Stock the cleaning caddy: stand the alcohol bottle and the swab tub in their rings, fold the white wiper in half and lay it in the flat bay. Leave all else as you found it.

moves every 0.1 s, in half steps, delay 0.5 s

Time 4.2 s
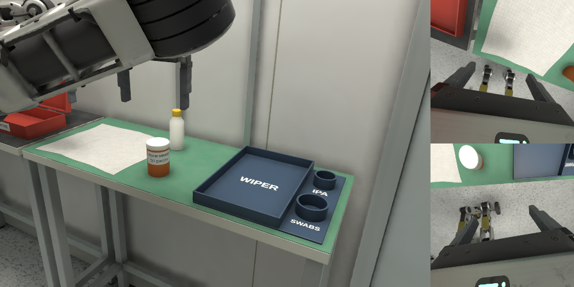C522 R473545403500600500595500468110e491499334 L395563469500600500595500468110e324518458

hold
B504500494
B515500479
B529499461
R504502502 L504502502 B539498448
B542498445
L502500499 B536498451
B524499466
B510500486
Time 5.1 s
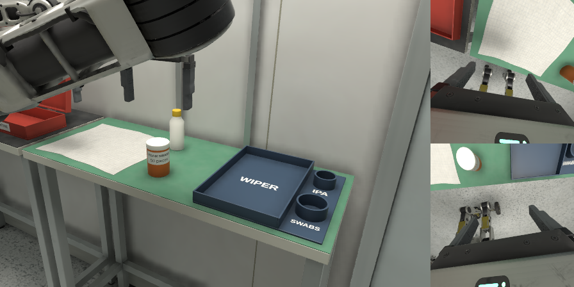C522 R476544402500600500593500464110e492499333 L400563471500600500593500464110e327518461

R497498500 L496498498
hold
hold
hold
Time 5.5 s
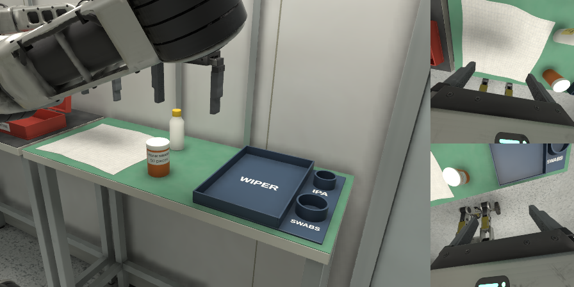C522 R489545401500600500587500451110e493499330 L425564480500600500587500451110e351518481

hold
hold
hold
R504502499501502502500
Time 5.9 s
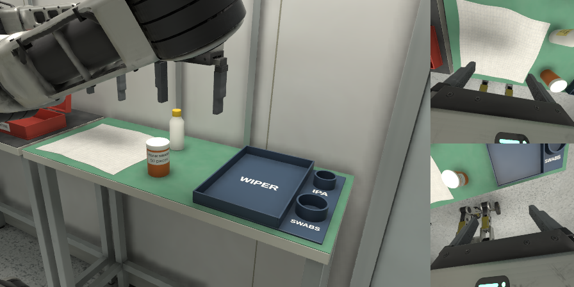C522 R489544401500600500586500450110e493499329 L426563481500600500587500450110e354518484

R509504498504504502500
R516506498507508502500e500516487
R519508498508510504500e501520484
R524512499511512504500e502530483
R528518501512514506500e505542484
R530522503513514508500e505548484
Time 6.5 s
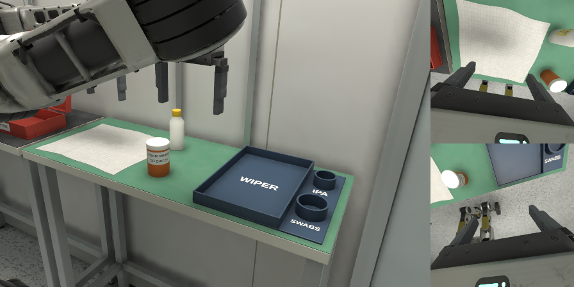C522 R490545401500600500586501449110e494499329 L426563481500600500587500450110e354518484

R529526506514514509500e505554484
R527532512516512511500e507560490
R524538522514512512500
R520544530514510512500e514570512
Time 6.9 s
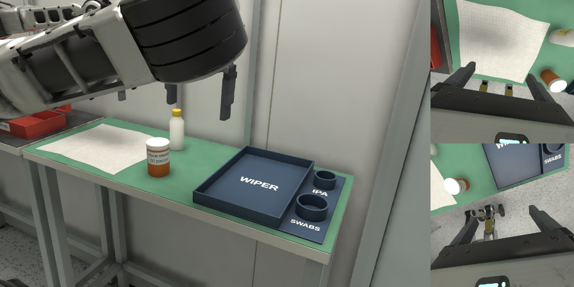C522 R494546400497600507582506444110e494504326 L426563481500600500587500450110e354517484

R513546540514506512500e517582522
R505546554514502512500e516576535
R496542568513498510500e516564548
R486542578510496507500e516558558
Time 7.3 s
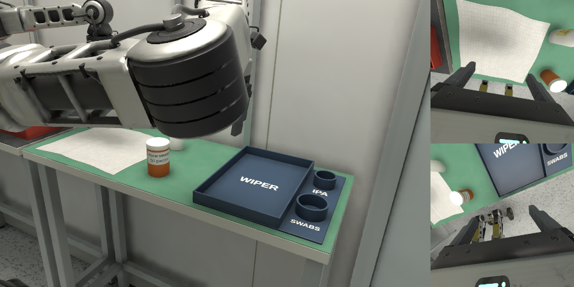C522 R500552402491598518575518437110e495516323 L426563481500600500587500450110e354518484

R476538585511492504500e514550569
R468530594508488501500e513540578
R460522597506484498500e512526586
R456512598504482492500e510512590
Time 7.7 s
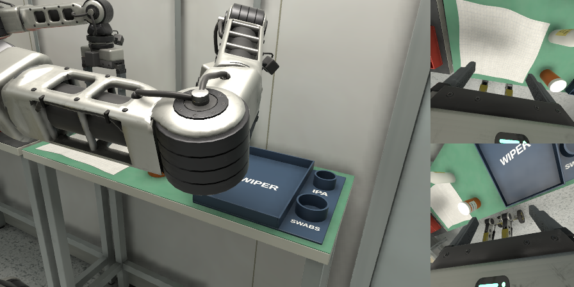C522 R503562410483594528570532436110e498531327 L426563481500600500587500450110e354517484

R454506595505482486500e506502591
R451500592505482484500e502492589
R452494586504480482500e499478586
R456490578502480479500e495470584
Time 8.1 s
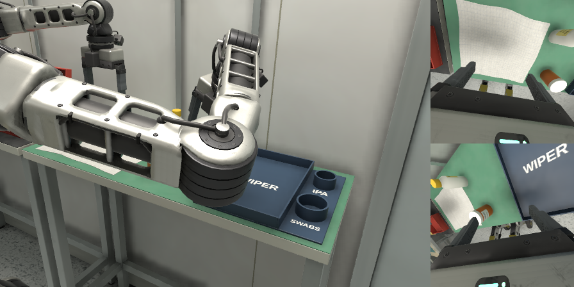C522 R498570428477591534572539443110e501542342 L426563481500600500587500450110e354518484

R460486570502482476500e492464576
R464484562504486475500e489464566
R471482554504488475500e488462557
R476482545502488476500e486464551
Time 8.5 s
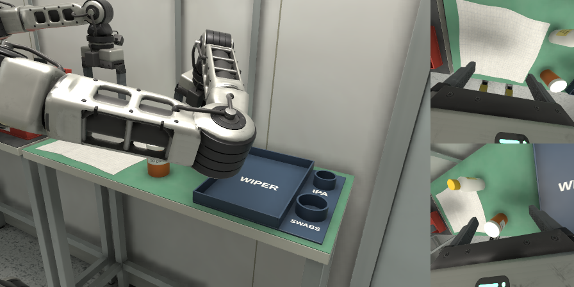C522 R488571449480592533582534454110e503543362 L426563481500600500587500450110e354517484

R480484537502490479500e487466540
R484486529502492483500e488472531
R490488523502494486500e491478522
R495490516502496489500e494484515
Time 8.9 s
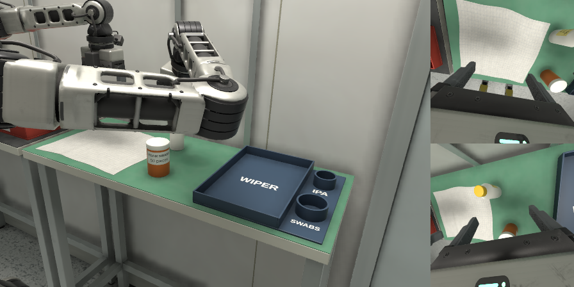C522 R479569464492594533592520466110e501536379 L426563481500600500587500450110e354518484

R497494510e498492507
Re500496503
hold
hold
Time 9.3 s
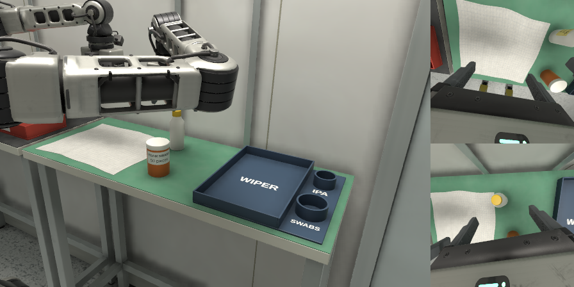C522 R475565473505594534596505474110e498529388 L426563481500600500587500450110e354518484

hold
R500516503500498500468
R498528504
R500522503
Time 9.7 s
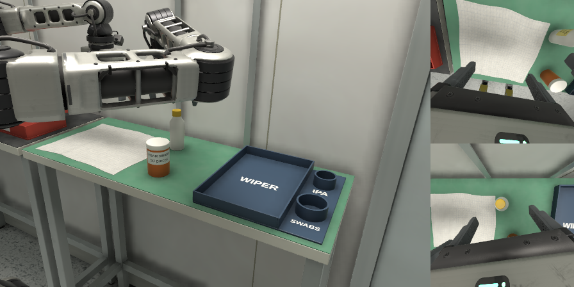C522 R474564475509593535597500475110e497526391 L426563481500600500587500450110e354518484

R498508501
hold
hold
hold
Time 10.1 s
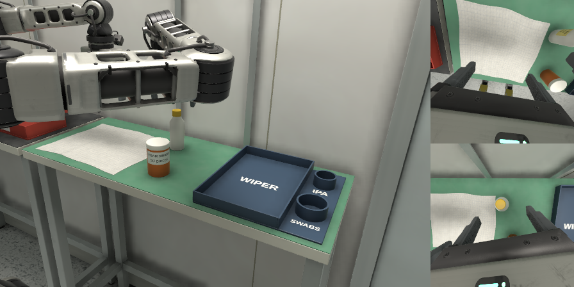C522 R474566476508593535597500476083e497527391 L426563481500600500587500450110e354517484

hold
R503522508
R505546516500500497500
R507562522
R506564525
R505562524
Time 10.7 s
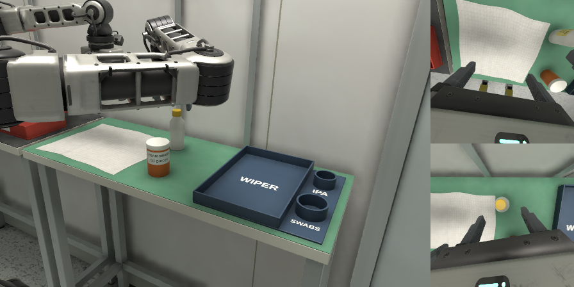C522 R474568476508593535597500476078e497528391 L426563481500600500587500450110e354518484

R504554519
R504544515
R504532512500502500500
R502518509
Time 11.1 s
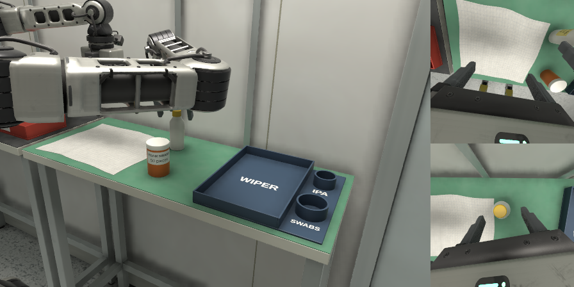C522 R475578480509593535597499476078e496531393 L426563481500600500587500450110e354518484

hold
hold
R500498500500500500460
hold
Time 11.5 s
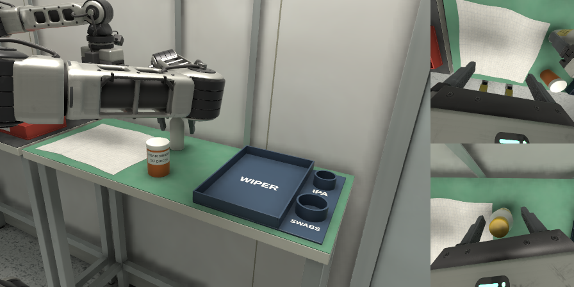C522 R476589483509593535597499476078e493537395 L426563481500600500587500450110e354517484

R500500500
hold
R502500499500500500494
hold
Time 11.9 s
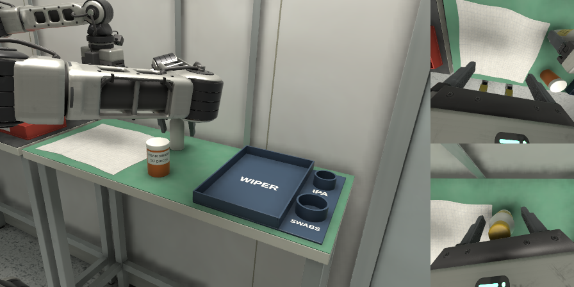C522 R476590484510593535597499475077e493538396 L426563481500600500587500450110e354517484

hold
R500500500
hold
R500496500
R503468498
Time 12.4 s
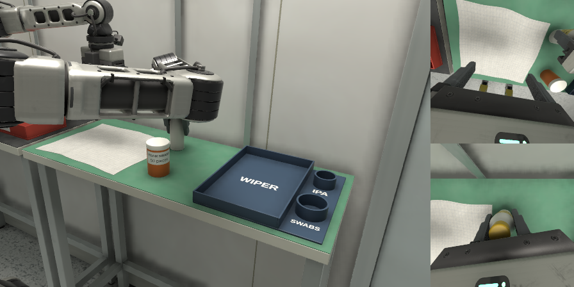C522 R476590484509593535597499475041e493538396 L426563481500600500587500450110e354518484

R511436494
R534422482500506500500
R558430467500514500500
R581454454500520500500
R593478450500524500500
R599494448500524500500
R598498447500524500500
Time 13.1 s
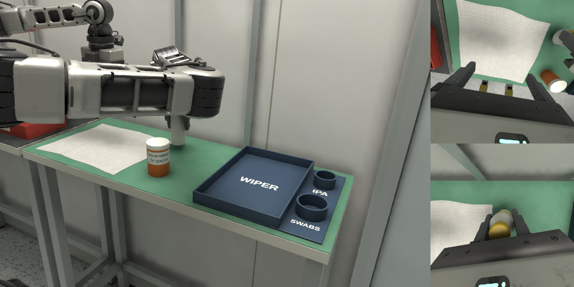C522 R477583484510593535597499475041e494535396 L426563481500600500587500450110e354518484

R598500447500524500500
R598500447500522500500
R599500446500522500500
R599500446500524500500
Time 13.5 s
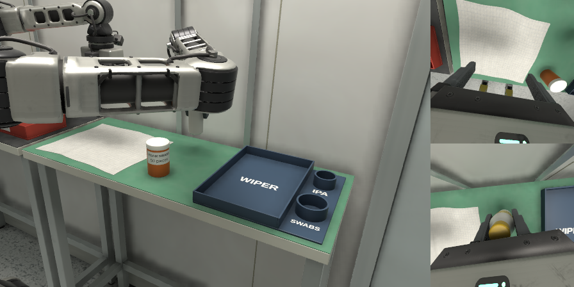C522 R493573475514593533593499463041e499530386 L426563481500600500587500450110e354518484

R598500447500524500500
R596500448499524498500
R596500445499524498500
R598498444500522500500
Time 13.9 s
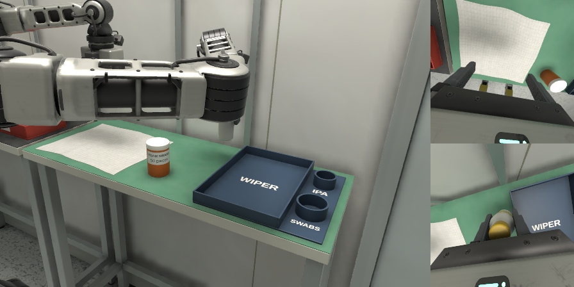C522 R514573464519593530585500447041e503530375 L426563481500600500587500450110e354518484

R598498447500522500500
R596500448502524499500
R593500450500522497500
R587498452499520498500
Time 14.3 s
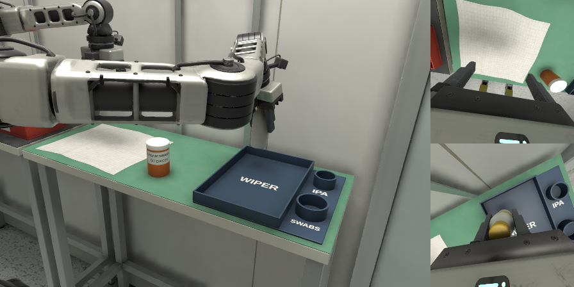C522 R535573452524593526574500433041e504530368 L426563481500600500587500450110e354518484

R565498464500516500500
R542498476500510500500
R520498490499506498500
R506498498
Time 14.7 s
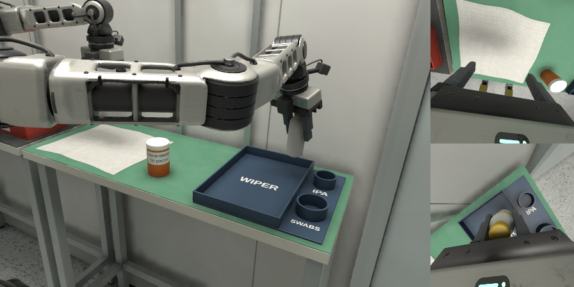C522 R556573441528593522562500421041e504529367 L426563481500600500587500450110e354518484

hold
hold
R502518499506500498500
R502536499509500496500
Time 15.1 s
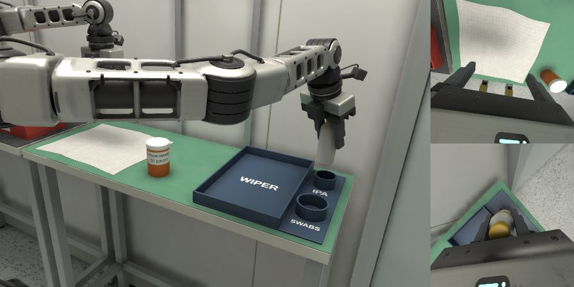C522 R571573432530593519552500415041e504528371 L426563481500600500587500450110e354518484

R503542498
R500536500
R498532501
R500532500
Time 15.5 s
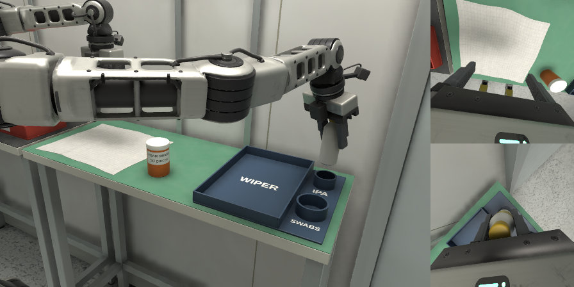C522 R571573432531593518551499414041e503528372 L426563481500600500587500450110e354518484

R500532500
R500530500
R500518500
R500506500
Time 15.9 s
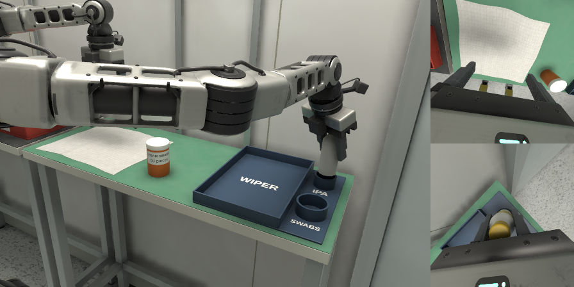C522 R572581432533592521551502414041e504532368 L426563481500600500587500450110e354518484

hold
hold
R500502500501500502525
hold
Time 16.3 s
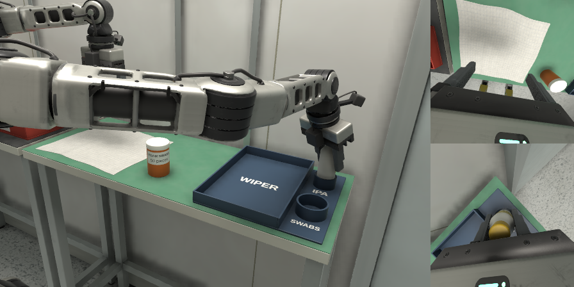C522 R572588432533592521551502414041e503534368 L426563481500600500587500450110e354518484

hold
hold
R495484496
R484458489
R475432484
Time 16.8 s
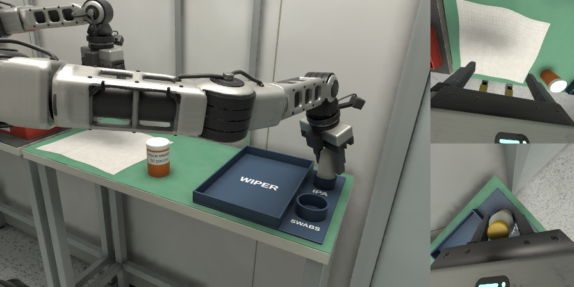C522 R572589432533592522551502414063e503535369 L426563481500600500587500450110e354518484

R470414480
R462408479500500500527
R453410480
R437432490497498502500
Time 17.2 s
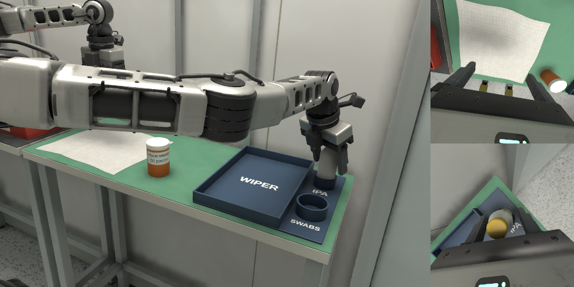C522 R571587431533592522551502414066e504534368 L426563481500600500587500450110e354518484

R415468504495496506500
R400500513494496509500
R394514519493496510500
R394520519493498510500e501498502
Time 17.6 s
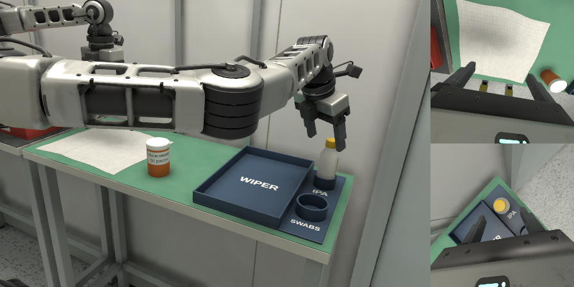C522 R564568427533592522551502414089e505529358 L426563481500600500587500450110e354518484

R394522522493496510500e503498508
R396520521493496510500e501500512
R394520522493496510500
R396518521494496509500
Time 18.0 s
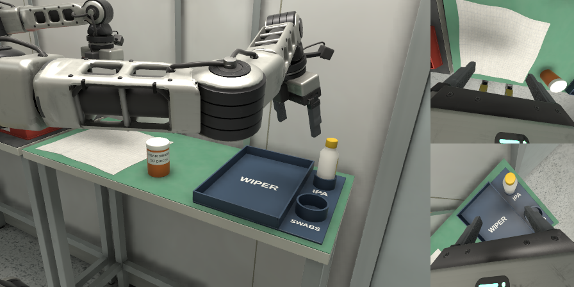C522 R545563428529594520553502415093e505526351 L426563481500600500587500450110e354518484

R394520519494496509500
R396520518494498509500
R396520521493498510500
R396518521493496510500
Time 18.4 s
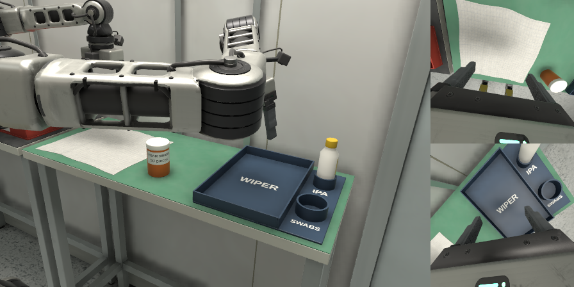C522 R523567432522596515555501416093e505527352 L426563481500600500587500450110e354518484

R396518521494496509500
R399518518494496509500
R403518518494496509500
R416514515495498506500e490502550
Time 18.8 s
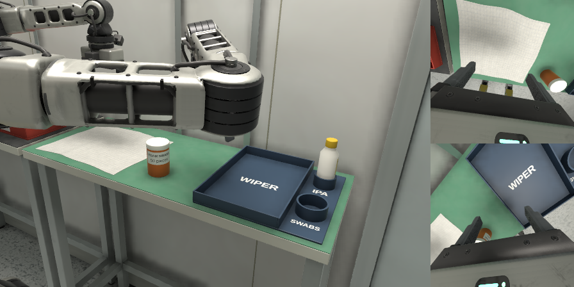C522 R500571436516598511556500417093e505528359 L426563481500600500587500450110e354517484

R438510511496498505500
R466504508498498504500
R487504502
hold
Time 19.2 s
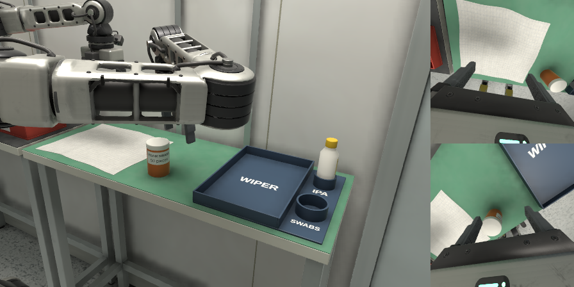C522 R478575440509599507559500419093e504530370 L426563481500600500587500450110e354517484

hold
hold
R503524500
R504548502500502500500
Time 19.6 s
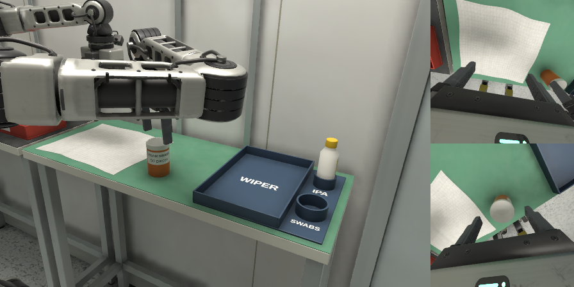C522 R467576442506600505560500420093e502531379 L426563481500600500587500450110e354518484

R504556502
R502552503
R501544502
R501534502500500500500
R501520502
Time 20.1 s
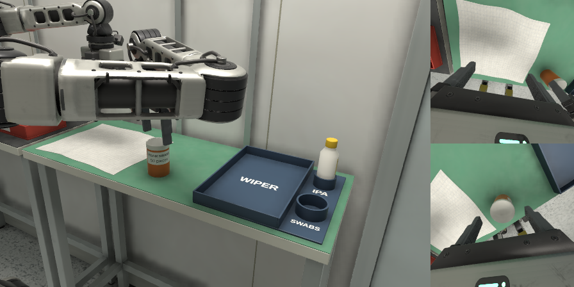C522 R467578442506600505560500420093e501531379 L426563481500600500587500450110e354518484

R500506500
hold
R500500500500500500460
hold
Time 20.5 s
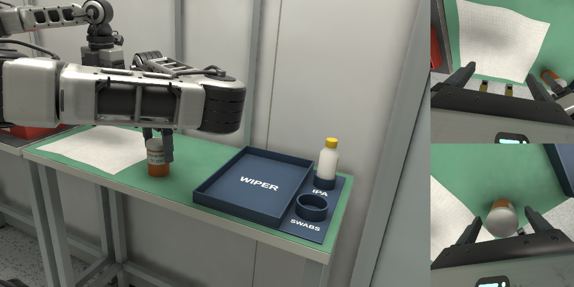C522 R468590443506600505559500419093e501536378 L426563481500600500587500450110e354518484

R500500500
R500500500500500500494
hold
hold
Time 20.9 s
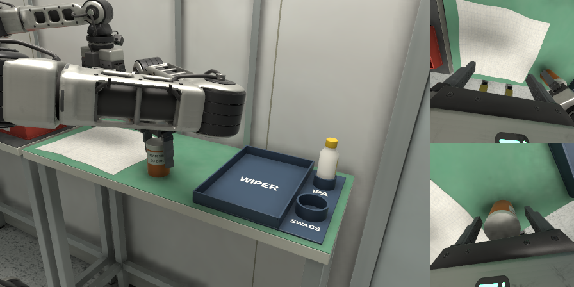C522 R468592443506600504559500419093e501537378 L426563481500600500587500450110e354518484

R503468498
R511434494
R535422484
R560430470
R583454460
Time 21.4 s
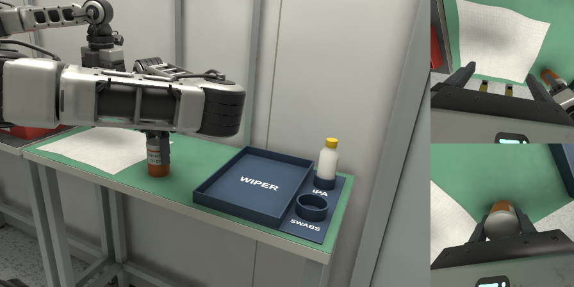C522 R468592443506600504559500419056e501537378 L426563481500600500587500450110e354518484

R594480455
R598494451
R598498451
R598500451500502500500
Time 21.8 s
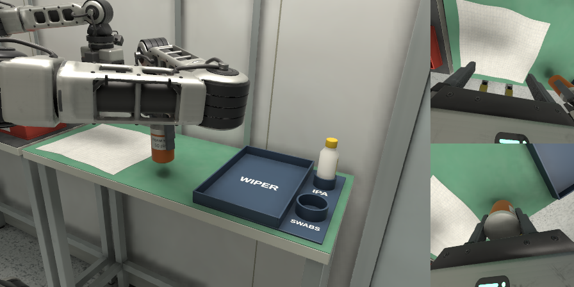C522 R473580440506600505559500419056e502533376 L426563481500600500587500450110e354518484

R600502453
R600500453
R598500451
R598500451
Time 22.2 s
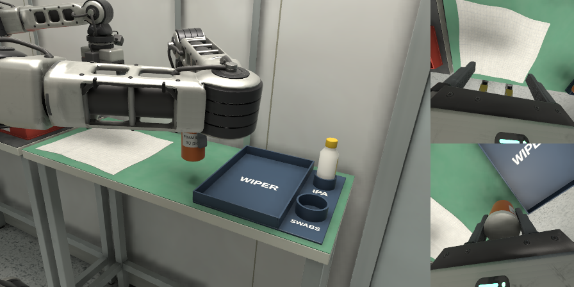C522 R493575431505600504559500419056e505530360 L426563481500600500587500450110e354518484

R598500454
R598500454
R598500451
R596500451499502498500e502492499
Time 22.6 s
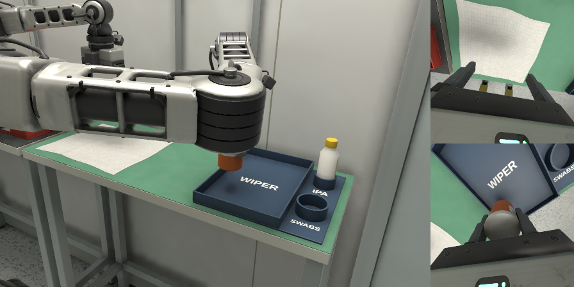C522 R514575421505600504559501419056e504529348 L426563481500600500587500450110e354518484

R589500456
R569498468
R546498481
R521498492
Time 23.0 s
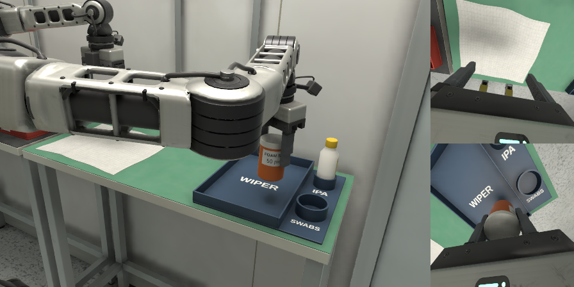C522 R535575410505600505559501419056e503529343 L426563481500600500587500450110e354518484

hold
R500500500
hold
R500504500
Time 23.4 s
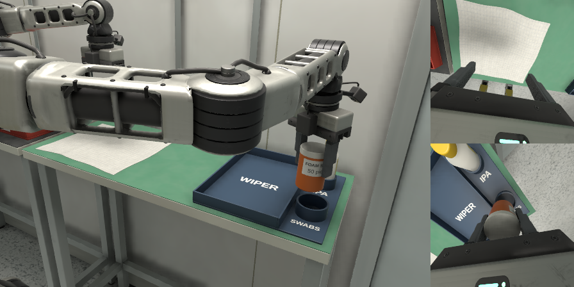C522 R552575402505600504558500418056e504528344 L426563481500600500587500450110e354518484

R501520502
R501536502
R498540501
R498536501
R500534500
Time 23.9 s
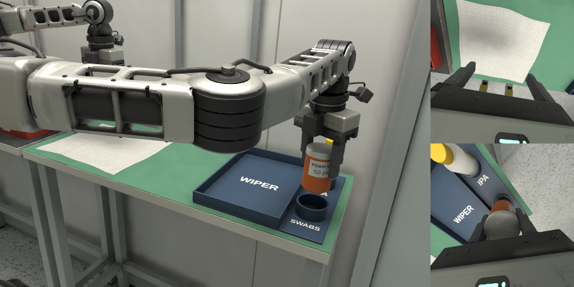C522 R554575401506600504558500418056e504528345 L426563481500600500587500450110e354518484

R500534500
R500532500
R500530500
R500518500
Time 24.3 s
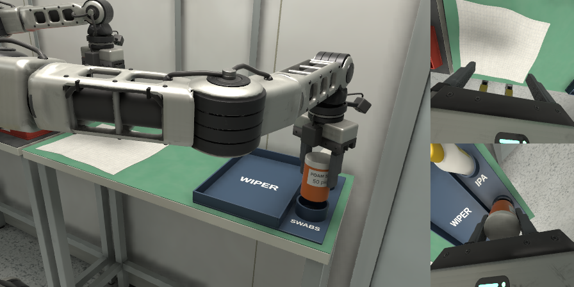C522 R554581401506600504558500418056e504529345 L426563481500600500587500450110e354518484

R500506500
hold
hold
R500500500500500500525 L508516524502500499460
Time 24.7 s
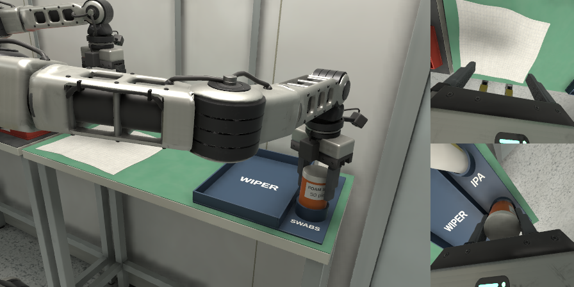C522 R554589401506600504558500418056e504531345 L426563481500600500587500450110e354518484

R500496500 L516532548502498499460
R499468498 L522546566503498498460
R496436498 L525552576504498499475
R489410498 L528556581506496498500
R476406505 L527554580505496496500
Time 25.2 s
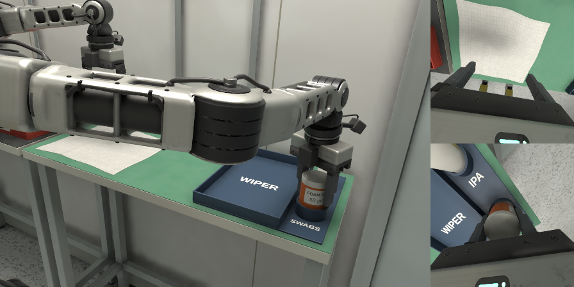C522 R554591401506600504558500418056e504532345 L426563481500600500587500450110e354518484

R447434520500496500500 L522544566505498496500
R417470532500492500500 L516532548
R403496540498490501500 L509518526
R398508544498490501500
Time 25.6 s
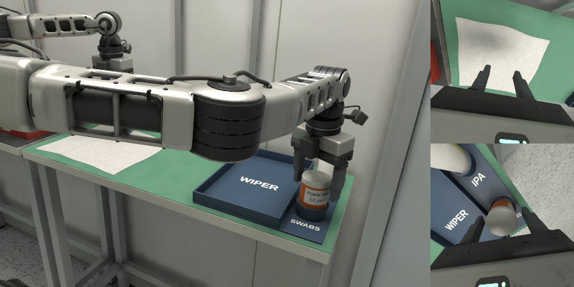C522 R554584401506600504558500418081e504530344 L430572494501600502587500451045e358522483

R396512545500490503500
R398512544500490503464e504498512
R399510546500490503500e506496521
R399510546501490502500
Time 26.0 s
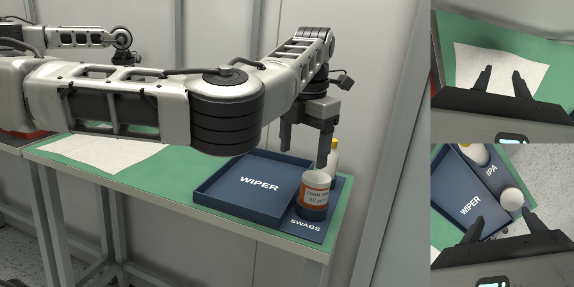C522 R543570405506600504560500420081e503527341 L435582507502600504588500453045e366527480

R399510546500490500500
R398510544498490501500
R400510543500490503500
R401512544500490503500
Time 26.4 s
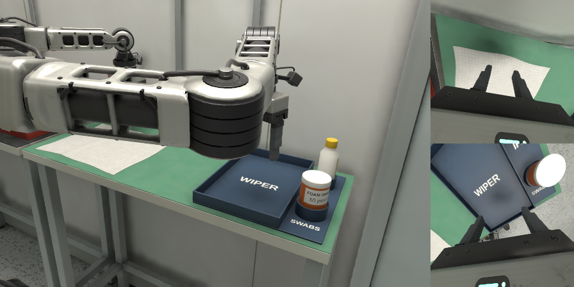C522 R521572414505600504566499425081e503528342 L435582509503600505588500453045e366527480

R401510544500492500500
R401510544500492500500
R401510544500490503500e490504583
R400510543500490503500e483504588
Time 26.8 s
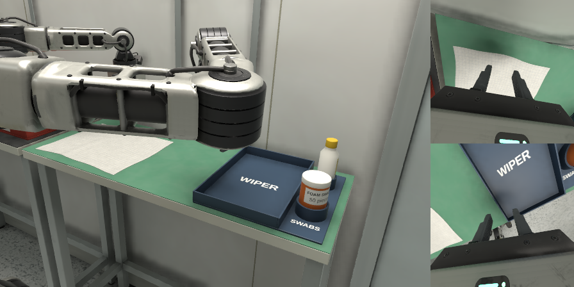C522 R500574424505600504571499430045e504528350 L435582509503600505588500453045e366527480

R401508544500490500500e479504588
R401510544500490500500e470508593
R401510544501490502500e463508590
R400510543500490503500e458508587
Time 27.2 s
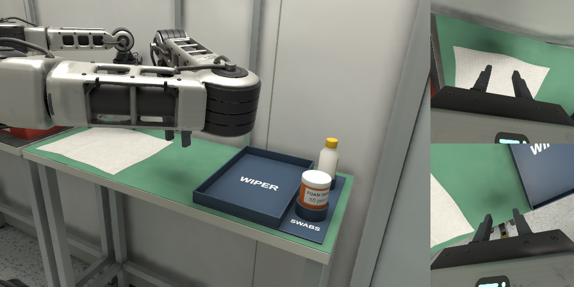C522 R478576433505600504576499434045e504530365 L435582509503600505588500453045e366527480

R400510543500492503500e447502590
R399510546500492500500e440502587
R399508546500490500500e432506583
R402508543501490502500
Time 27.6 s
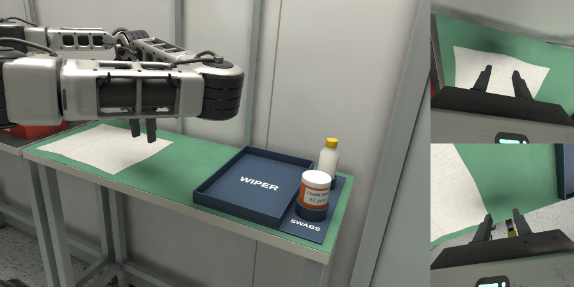C522 R457578442504600504580499440045e499531385 L435582509503600505588500453045e366527480

R409510538501492502500
R421508534501492502500
R442504526
R465502516500496500500
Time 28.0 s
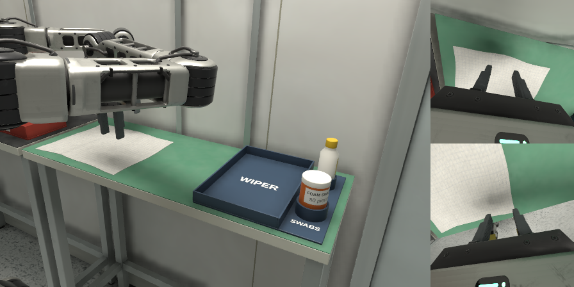C522 R435580452503600503584499446045e488532404 L435582509503600505588500453045e366527480

R485502506
hold
R500500500
hold
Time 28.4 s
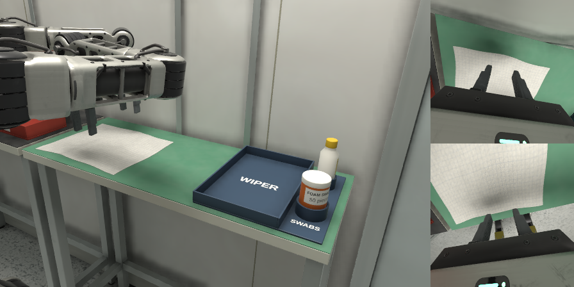C522 R415582460502600503587500451045e473533418 L435582509503600505588500453045e366527480

R500504500 L500506500
R500532500 L503532498
R503562500500502503500 L505562496
R503574500 L506576495500502500500
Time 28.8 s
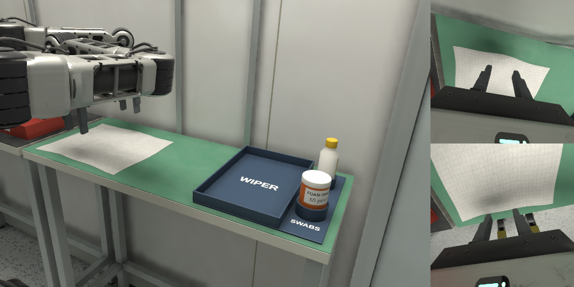C522 R411583462502600503588500453045e469533421 L435582509503600505588500453045e366527480

R503568500500502500500 L505570496
R502552499 L503554498
R500536500 L500536500
R500520500 L500518500
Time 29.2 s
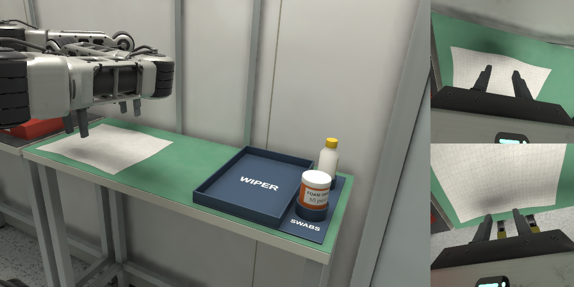C522 R410587462502600503588500453045e469535420 L436587508503600505588500453045e366528480

hold
hold
R500504500500500500495 L500506500500500500495
hold
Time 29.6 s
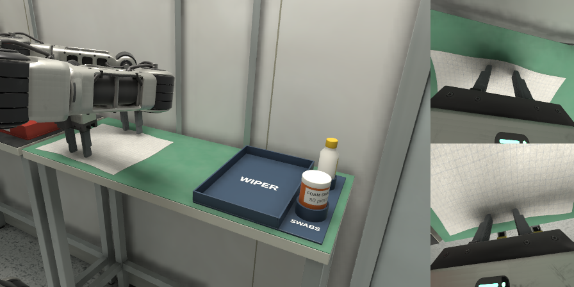C522 R411600462502600503588500452045e469542419 L436600508503600505588500452045e368536479

L500506500500500500495
R499504498498500501495
L500506500500500500495
R500504500500500500495
L500506500500500500495
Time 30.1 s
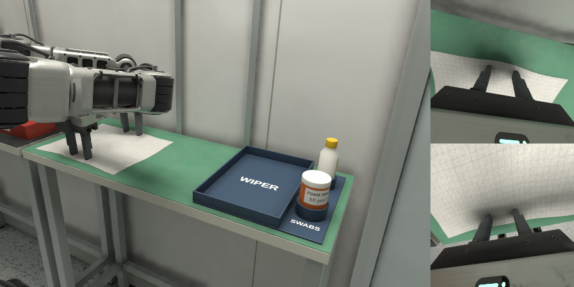C522 R411601462502600503588500452045e469543419 L436601508503600505588500452041e368536478

R500504500500500500495
L500506500500500500495
R500504500500500500495
L498506501500500500495
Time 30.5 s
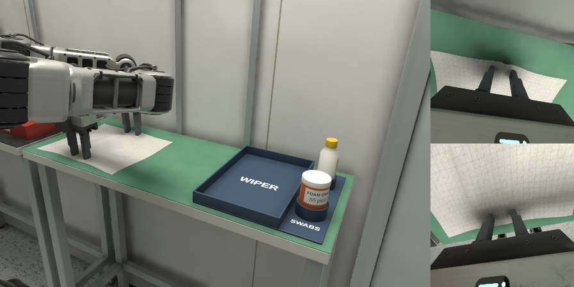C522 R411601462502600503588500452036e469543419 L436601508503600505588500452033e368536478

R500504500500500500495
L498506501498500501495
R500504500498500501495
L500506500500500500495
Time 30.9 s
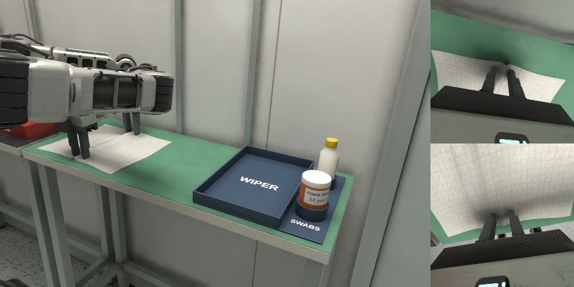C522 R411601462502600503588500452028e469543419 L437601508503600506588500452025e368536478

R500504500500500500495
L500506500500500500496
R499504498500500500497
L500506500500500500497
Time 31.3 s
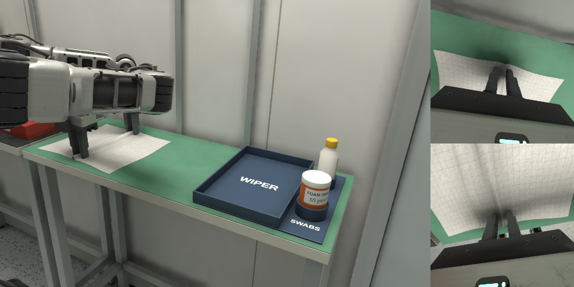C522 R411601462502600504588500452019e469543419 L436601508503600505588500452017e368536478

R500504500500500500497
L500506500500500500497
hold
hold
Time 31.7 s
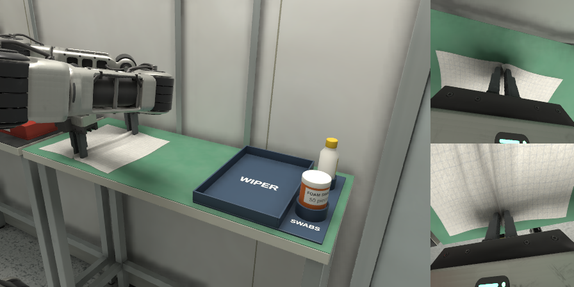C522 R411601462502600504588500452011e469543419 L436601508503600505588500452010e368536478

hold
R500486497 L501488502
R500466497 L502470503500500500504
R499446498 L502446503
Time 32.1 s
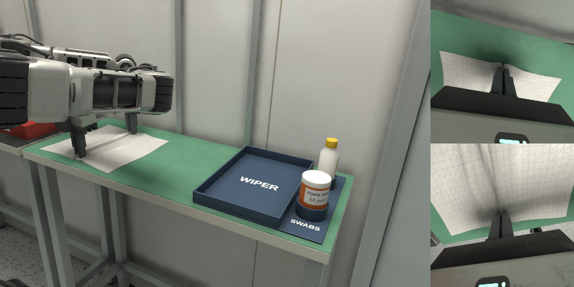C522 R411601462502600504588500452002e469543419 L436601508503600506588500452003e368536478

R499436498 L500434500
R499426498 L498424501
R500418497498500501500 L500418503
R504416495 L502414499
R510418490 L502414493
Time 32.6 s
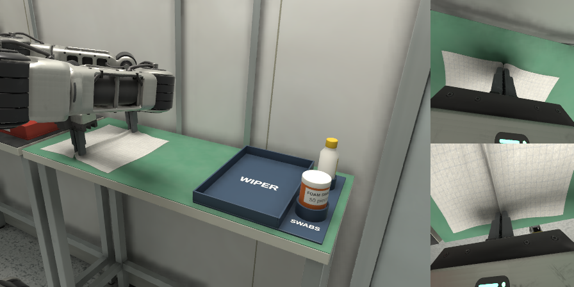C522 R411598462502600504588500452002e469541419 L437598508503600506588500452003e368535479

R518422481500492500500 L505420486498494497500
R530428473501484502500e532446476 L506426481497486492500
R542436463500478503500e548454461 L506434478494478489500
R549444456501474504500e553456450 L508442474495474486500
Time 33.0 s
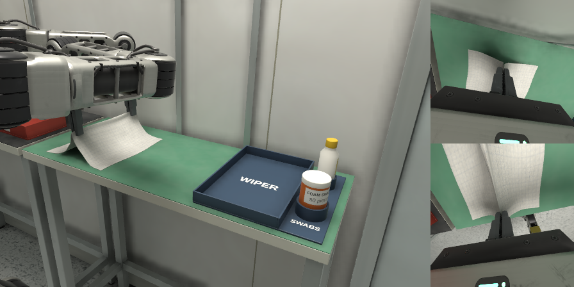C522 R411582462502600504588500452002e470533420 L436583508503600506588500452003e367527480

R546456458501474504500e550460447 L506456475496474488500
R536468465501480502500 L506468478496480491500
R522484479500488500500 L503482490496490495500
hold
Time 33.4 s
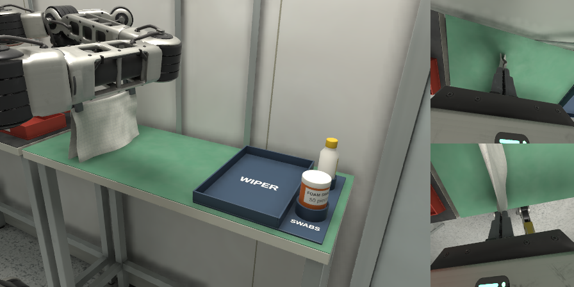C522 R415566458501600504590501457002e474523417 L437566506505600505590497456003e366519480

L501500502
hold
hold
R500500500
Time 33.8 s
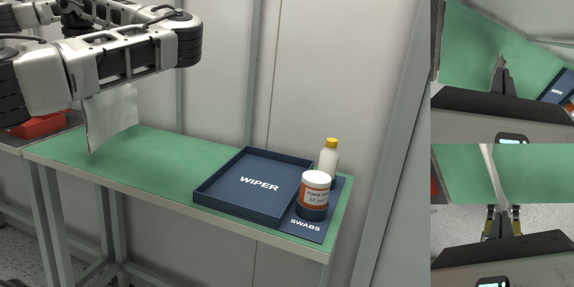C522 R424555450497600505596504473002e484515407 L439556500513599503595488473003e363515481

hold
hold
hold
hold
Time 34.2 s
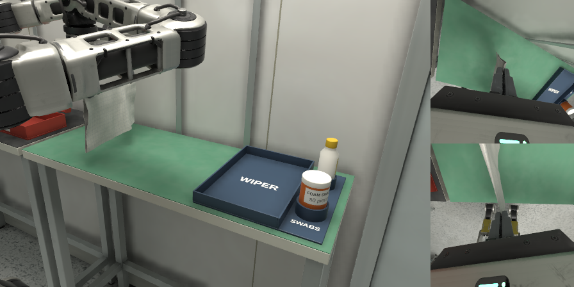C522 R425555449497600505597504475002e485515406 L439555500514599502596487474003e363515481

B501500494
B504500484
B507500471
B510500460
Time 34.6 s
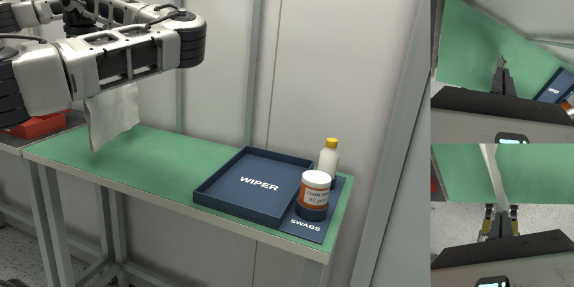C522 R425555449497600505597504475002e485515406 L439555500514599502596487474003e363515481

L503500500 B513499449
R500500497498502501500 B515499441
B517499433
R502500499 L502500499 B518499428
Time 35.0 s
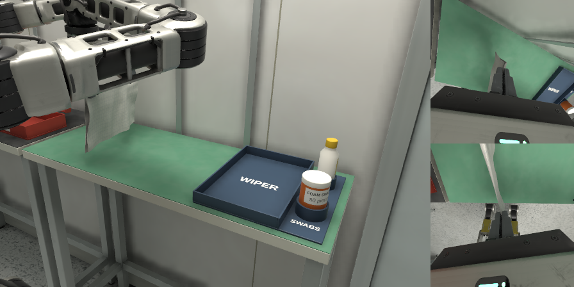C522 R427555448498600505596504473002e486515405 L441555499514599502595487472003e365515481

B519499424
B519498422
B519498421
B519499423
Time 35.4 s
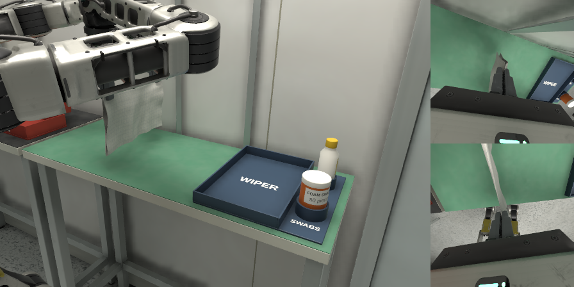C522 R440555444498600505591504459002e492515393 L462555493514599500590487459003e384515486

R499500498 B518499427
B517499433
B515499440
B513499449
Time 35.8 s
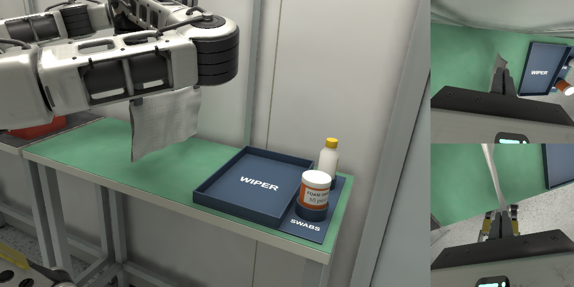C522 R459555435499600505580504439002e498515373 L491555477513599497579487440003e414515488

R498500501 L500500503 B510500459
B508500470
B505500481
R498500501 L500500503
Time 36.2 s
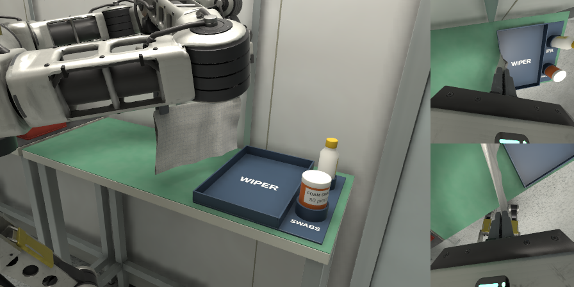C522 R475555421500600506564504424002e500515352 L515555455512599494564488424003e442515483

R498500501500498500500
hold
R500500500500500500500
L500500500
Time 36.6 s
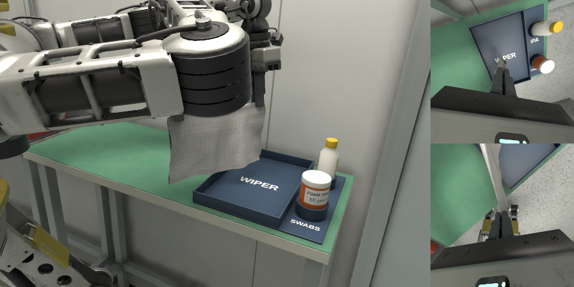C522 R483555412501600505554504416002e498515340 L527555441511599493553488416003e458515478

hold
hold
hold
hold
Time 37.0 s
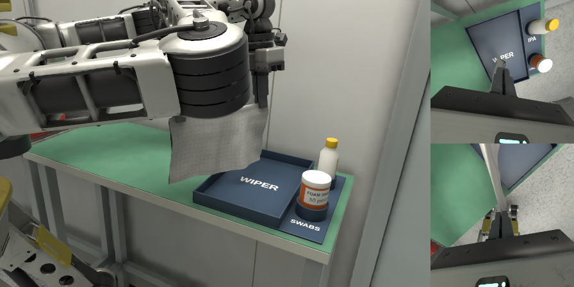C522 R484555411501600506554504416002e498515339 L528555440512599492552487416003e460515477

L500500500
hold
hold
hold
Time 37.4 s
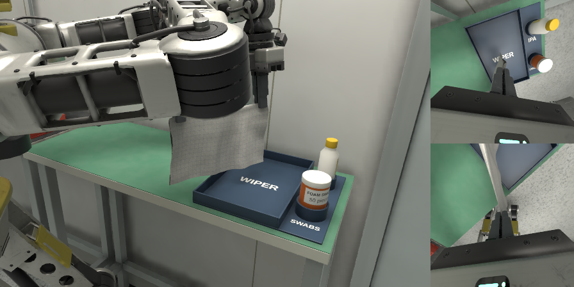C522 R484555411501600506554504416002e498515339 L528555439512599492552487416003e460515477

hold
hold
hold
hold
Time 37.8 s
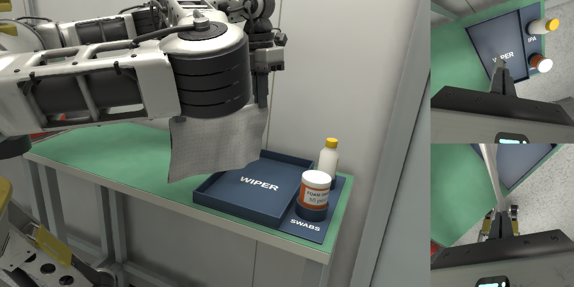C522 R484555411501600506553504416002e498515339 L528555439512599492552487416003e460515477

hold
hold
hold
hold
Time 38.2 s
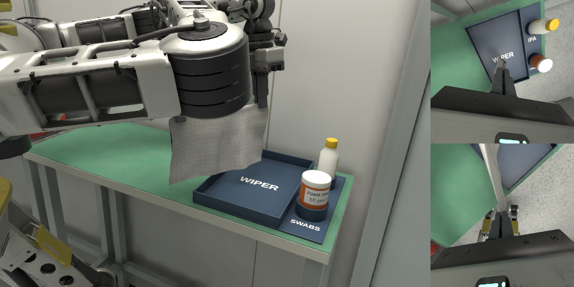C522 R484555411501600506553504416002e498515339 L528555439512599492552487416003e460515477

hold
hold
hold
hold
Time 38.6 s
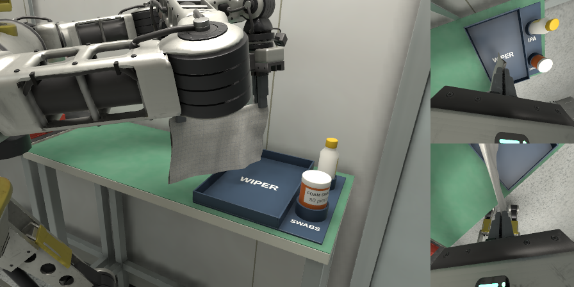C522 R484555411501600506553504416002e498515339 L528555439512599492552487416003e460515477

hold
R504500499499498498500 L503500500499498498500
R527502492496492495500 L517500502496492495500
R554502485491484492500 L533502508493486490500
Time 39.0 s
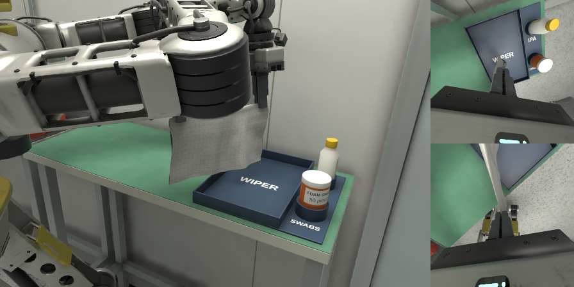C522 R484555411501600506553504416002e498515339 L528555439512599492552487416003e460515477

R577502480489478488500e495474486 L549504508489480486500
R590502477486476485500e494468485 L556504511488474481500
R596502475487474482500 L556504511488472481500
R596504475485472484500 L558504511487474482500
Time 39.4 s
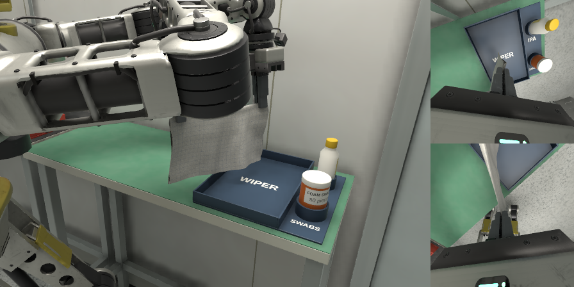C522 R484555411502600505554504416002e498515339 L528555439512599492553487416003e459515477

R595502476485472484500 L558502511486474481500
R594502475485472484500 L557502512487474480500
R590504477485472484500 L553504510488474481500
R584508479487474482500 L547510510488474484500
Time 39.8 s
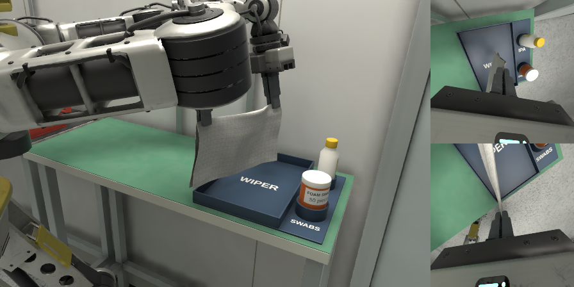C522 R499555407509600498566493425002e498512337 L537555441523597488562476425003e460516476

R560522487490482487500 L536522508490482487500
R534536492495492494500 L522536506497492492500
R507548502 L503548508
R486554508499498498500 L486554511500498500500
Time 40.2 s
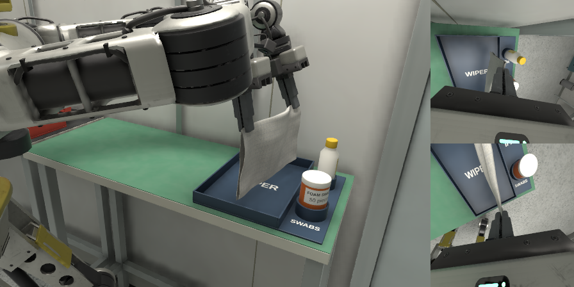C522 R519556402522597491578477441002e497511336 L550556444538591485571460442003e461519475

R469556516 L472556519501498504500
R460554520 L462554523
R457554522 L460552523504500505500
R457552522499502498500 L458552524504500505500
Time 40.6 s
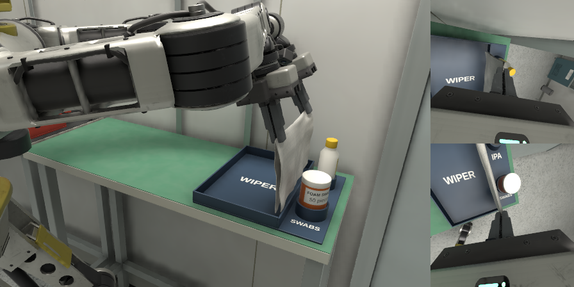C522 R533561399531594488582467454002e498513336 L557561446548586485574451454003e462522473

R458550521 L458550524
R458548521 L458548524501498504500
R458544521 L460544523502498506500
R458542521499500498500 L461542522504500505500
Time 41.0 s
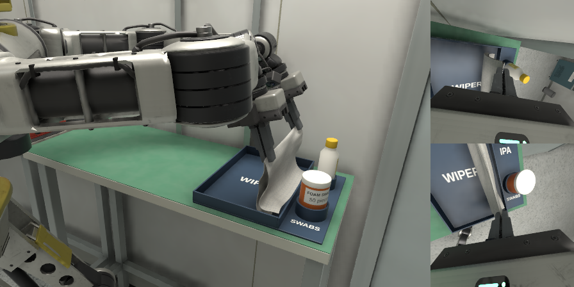C522 R528572402532594488582466455002e499518337 L552572449547587486575452454003e459528481

R461540522 L460542523504500505500
R461542522 L460542523
R462540519 L463540520502500503500
R465534516 L468534517502500503500
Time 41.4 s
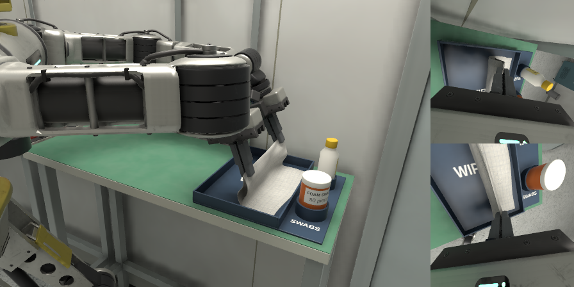C522 R519583407533593487582465454002e499523342 L543583453545589487577455454003e453533490

R480520510 L480520510
L494508505
R500500500
hold
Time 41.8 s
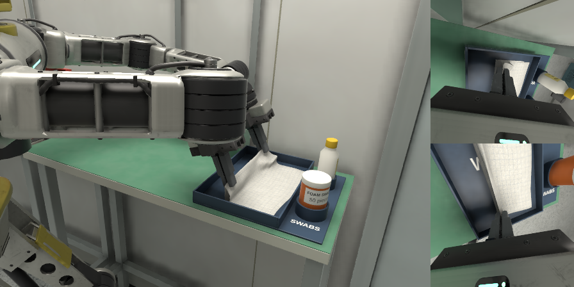C522 R510592411534593486581464455002e499528348 L535592458542590489578458453003e448536496

hold
R500500500500500500518 L500498500500500500517
hold
hold
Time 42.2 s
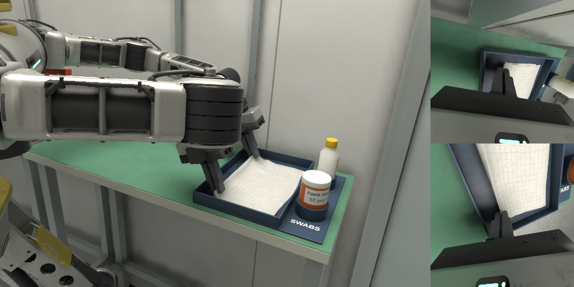C522 R505597414534593486581464455002e498531351 L530597460541591490578460453003e445538499

L500500500
R500494500 L500496500
R500474500499498498500 L501474502
R500450500 L501450502
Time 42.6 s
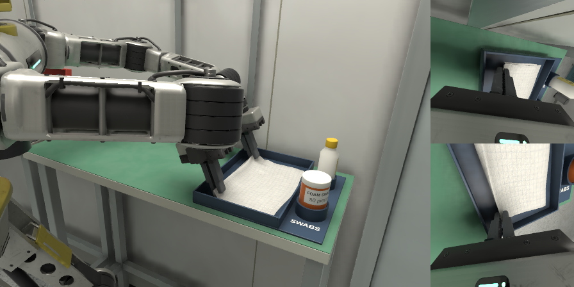C522 R505597414534593487581464455019e498531351 L530597460540591490579460453008e445538499

R496430501 L497430502500498500500
R491420504 L491420504
R486408508 L486406508
R483400510500500500540e493440508 L484400509499502498540
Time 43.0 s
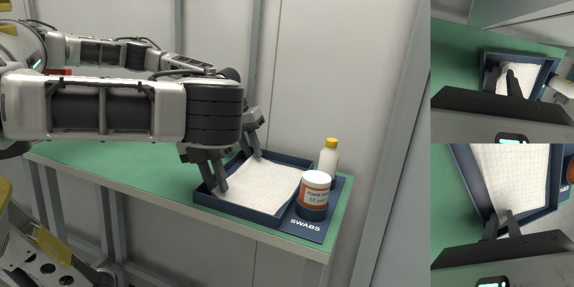C522 R505596414534593486581464455020e498531351 L530596460540591490579460453020e445538499

R483410508500500500540e490436507 L484410509499502498540
R488432507500500500540e486432505 L488432507499500498540
R494464505501500502511 L495462504499500498514
R498488501 L498488501498500501500
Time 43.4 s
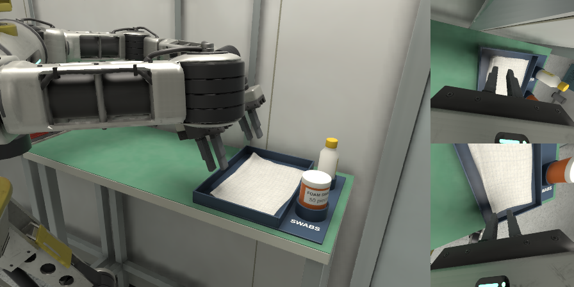C522 R504581414535593486582463455020e498523351 L529581461541591490579460454020e444531501

hold
L502500499500500500500
hold
R500500500
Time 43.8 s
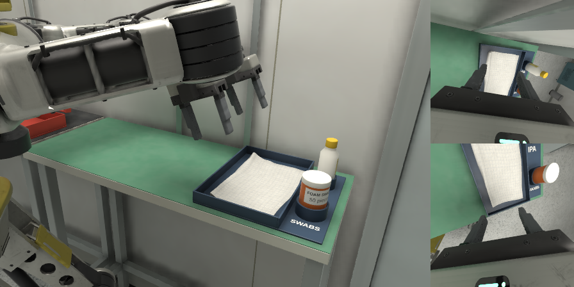C522 R501563416535593487582463455069e496510352 L526563463542590489578458454069e441524504

L500502500
hold
hold
hold
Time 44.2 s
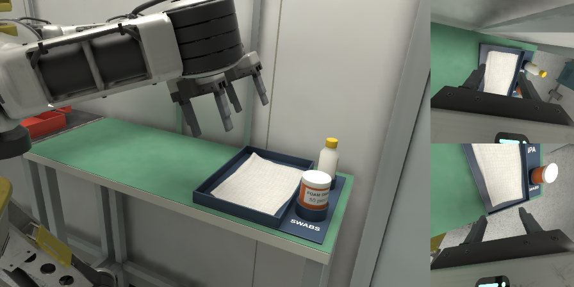C522 R501563416534593487582464455069e496508352 L526563463541590489578458454070e441523504

hold
hold
hold
hold
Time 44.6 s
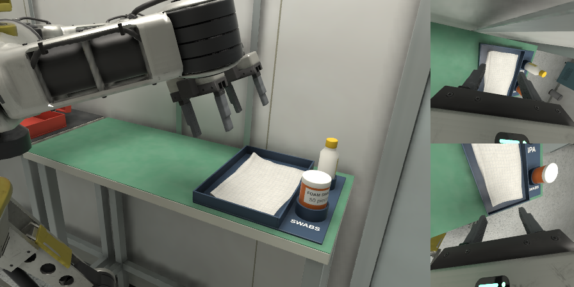C522 R501563416534593487582464455069e496508352 L526563463542590489578458454070e441523504

hold
hold
hold
hold
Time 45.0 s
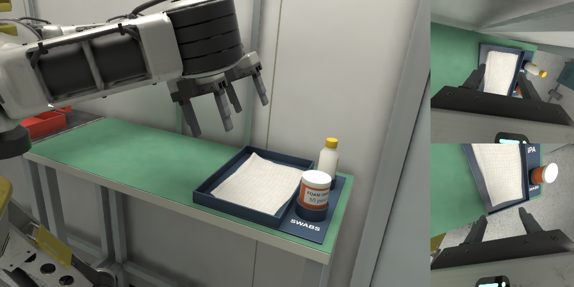C522 R501563416534593487582464455069e496508352 L526563463542590489578458454070e441523504

done
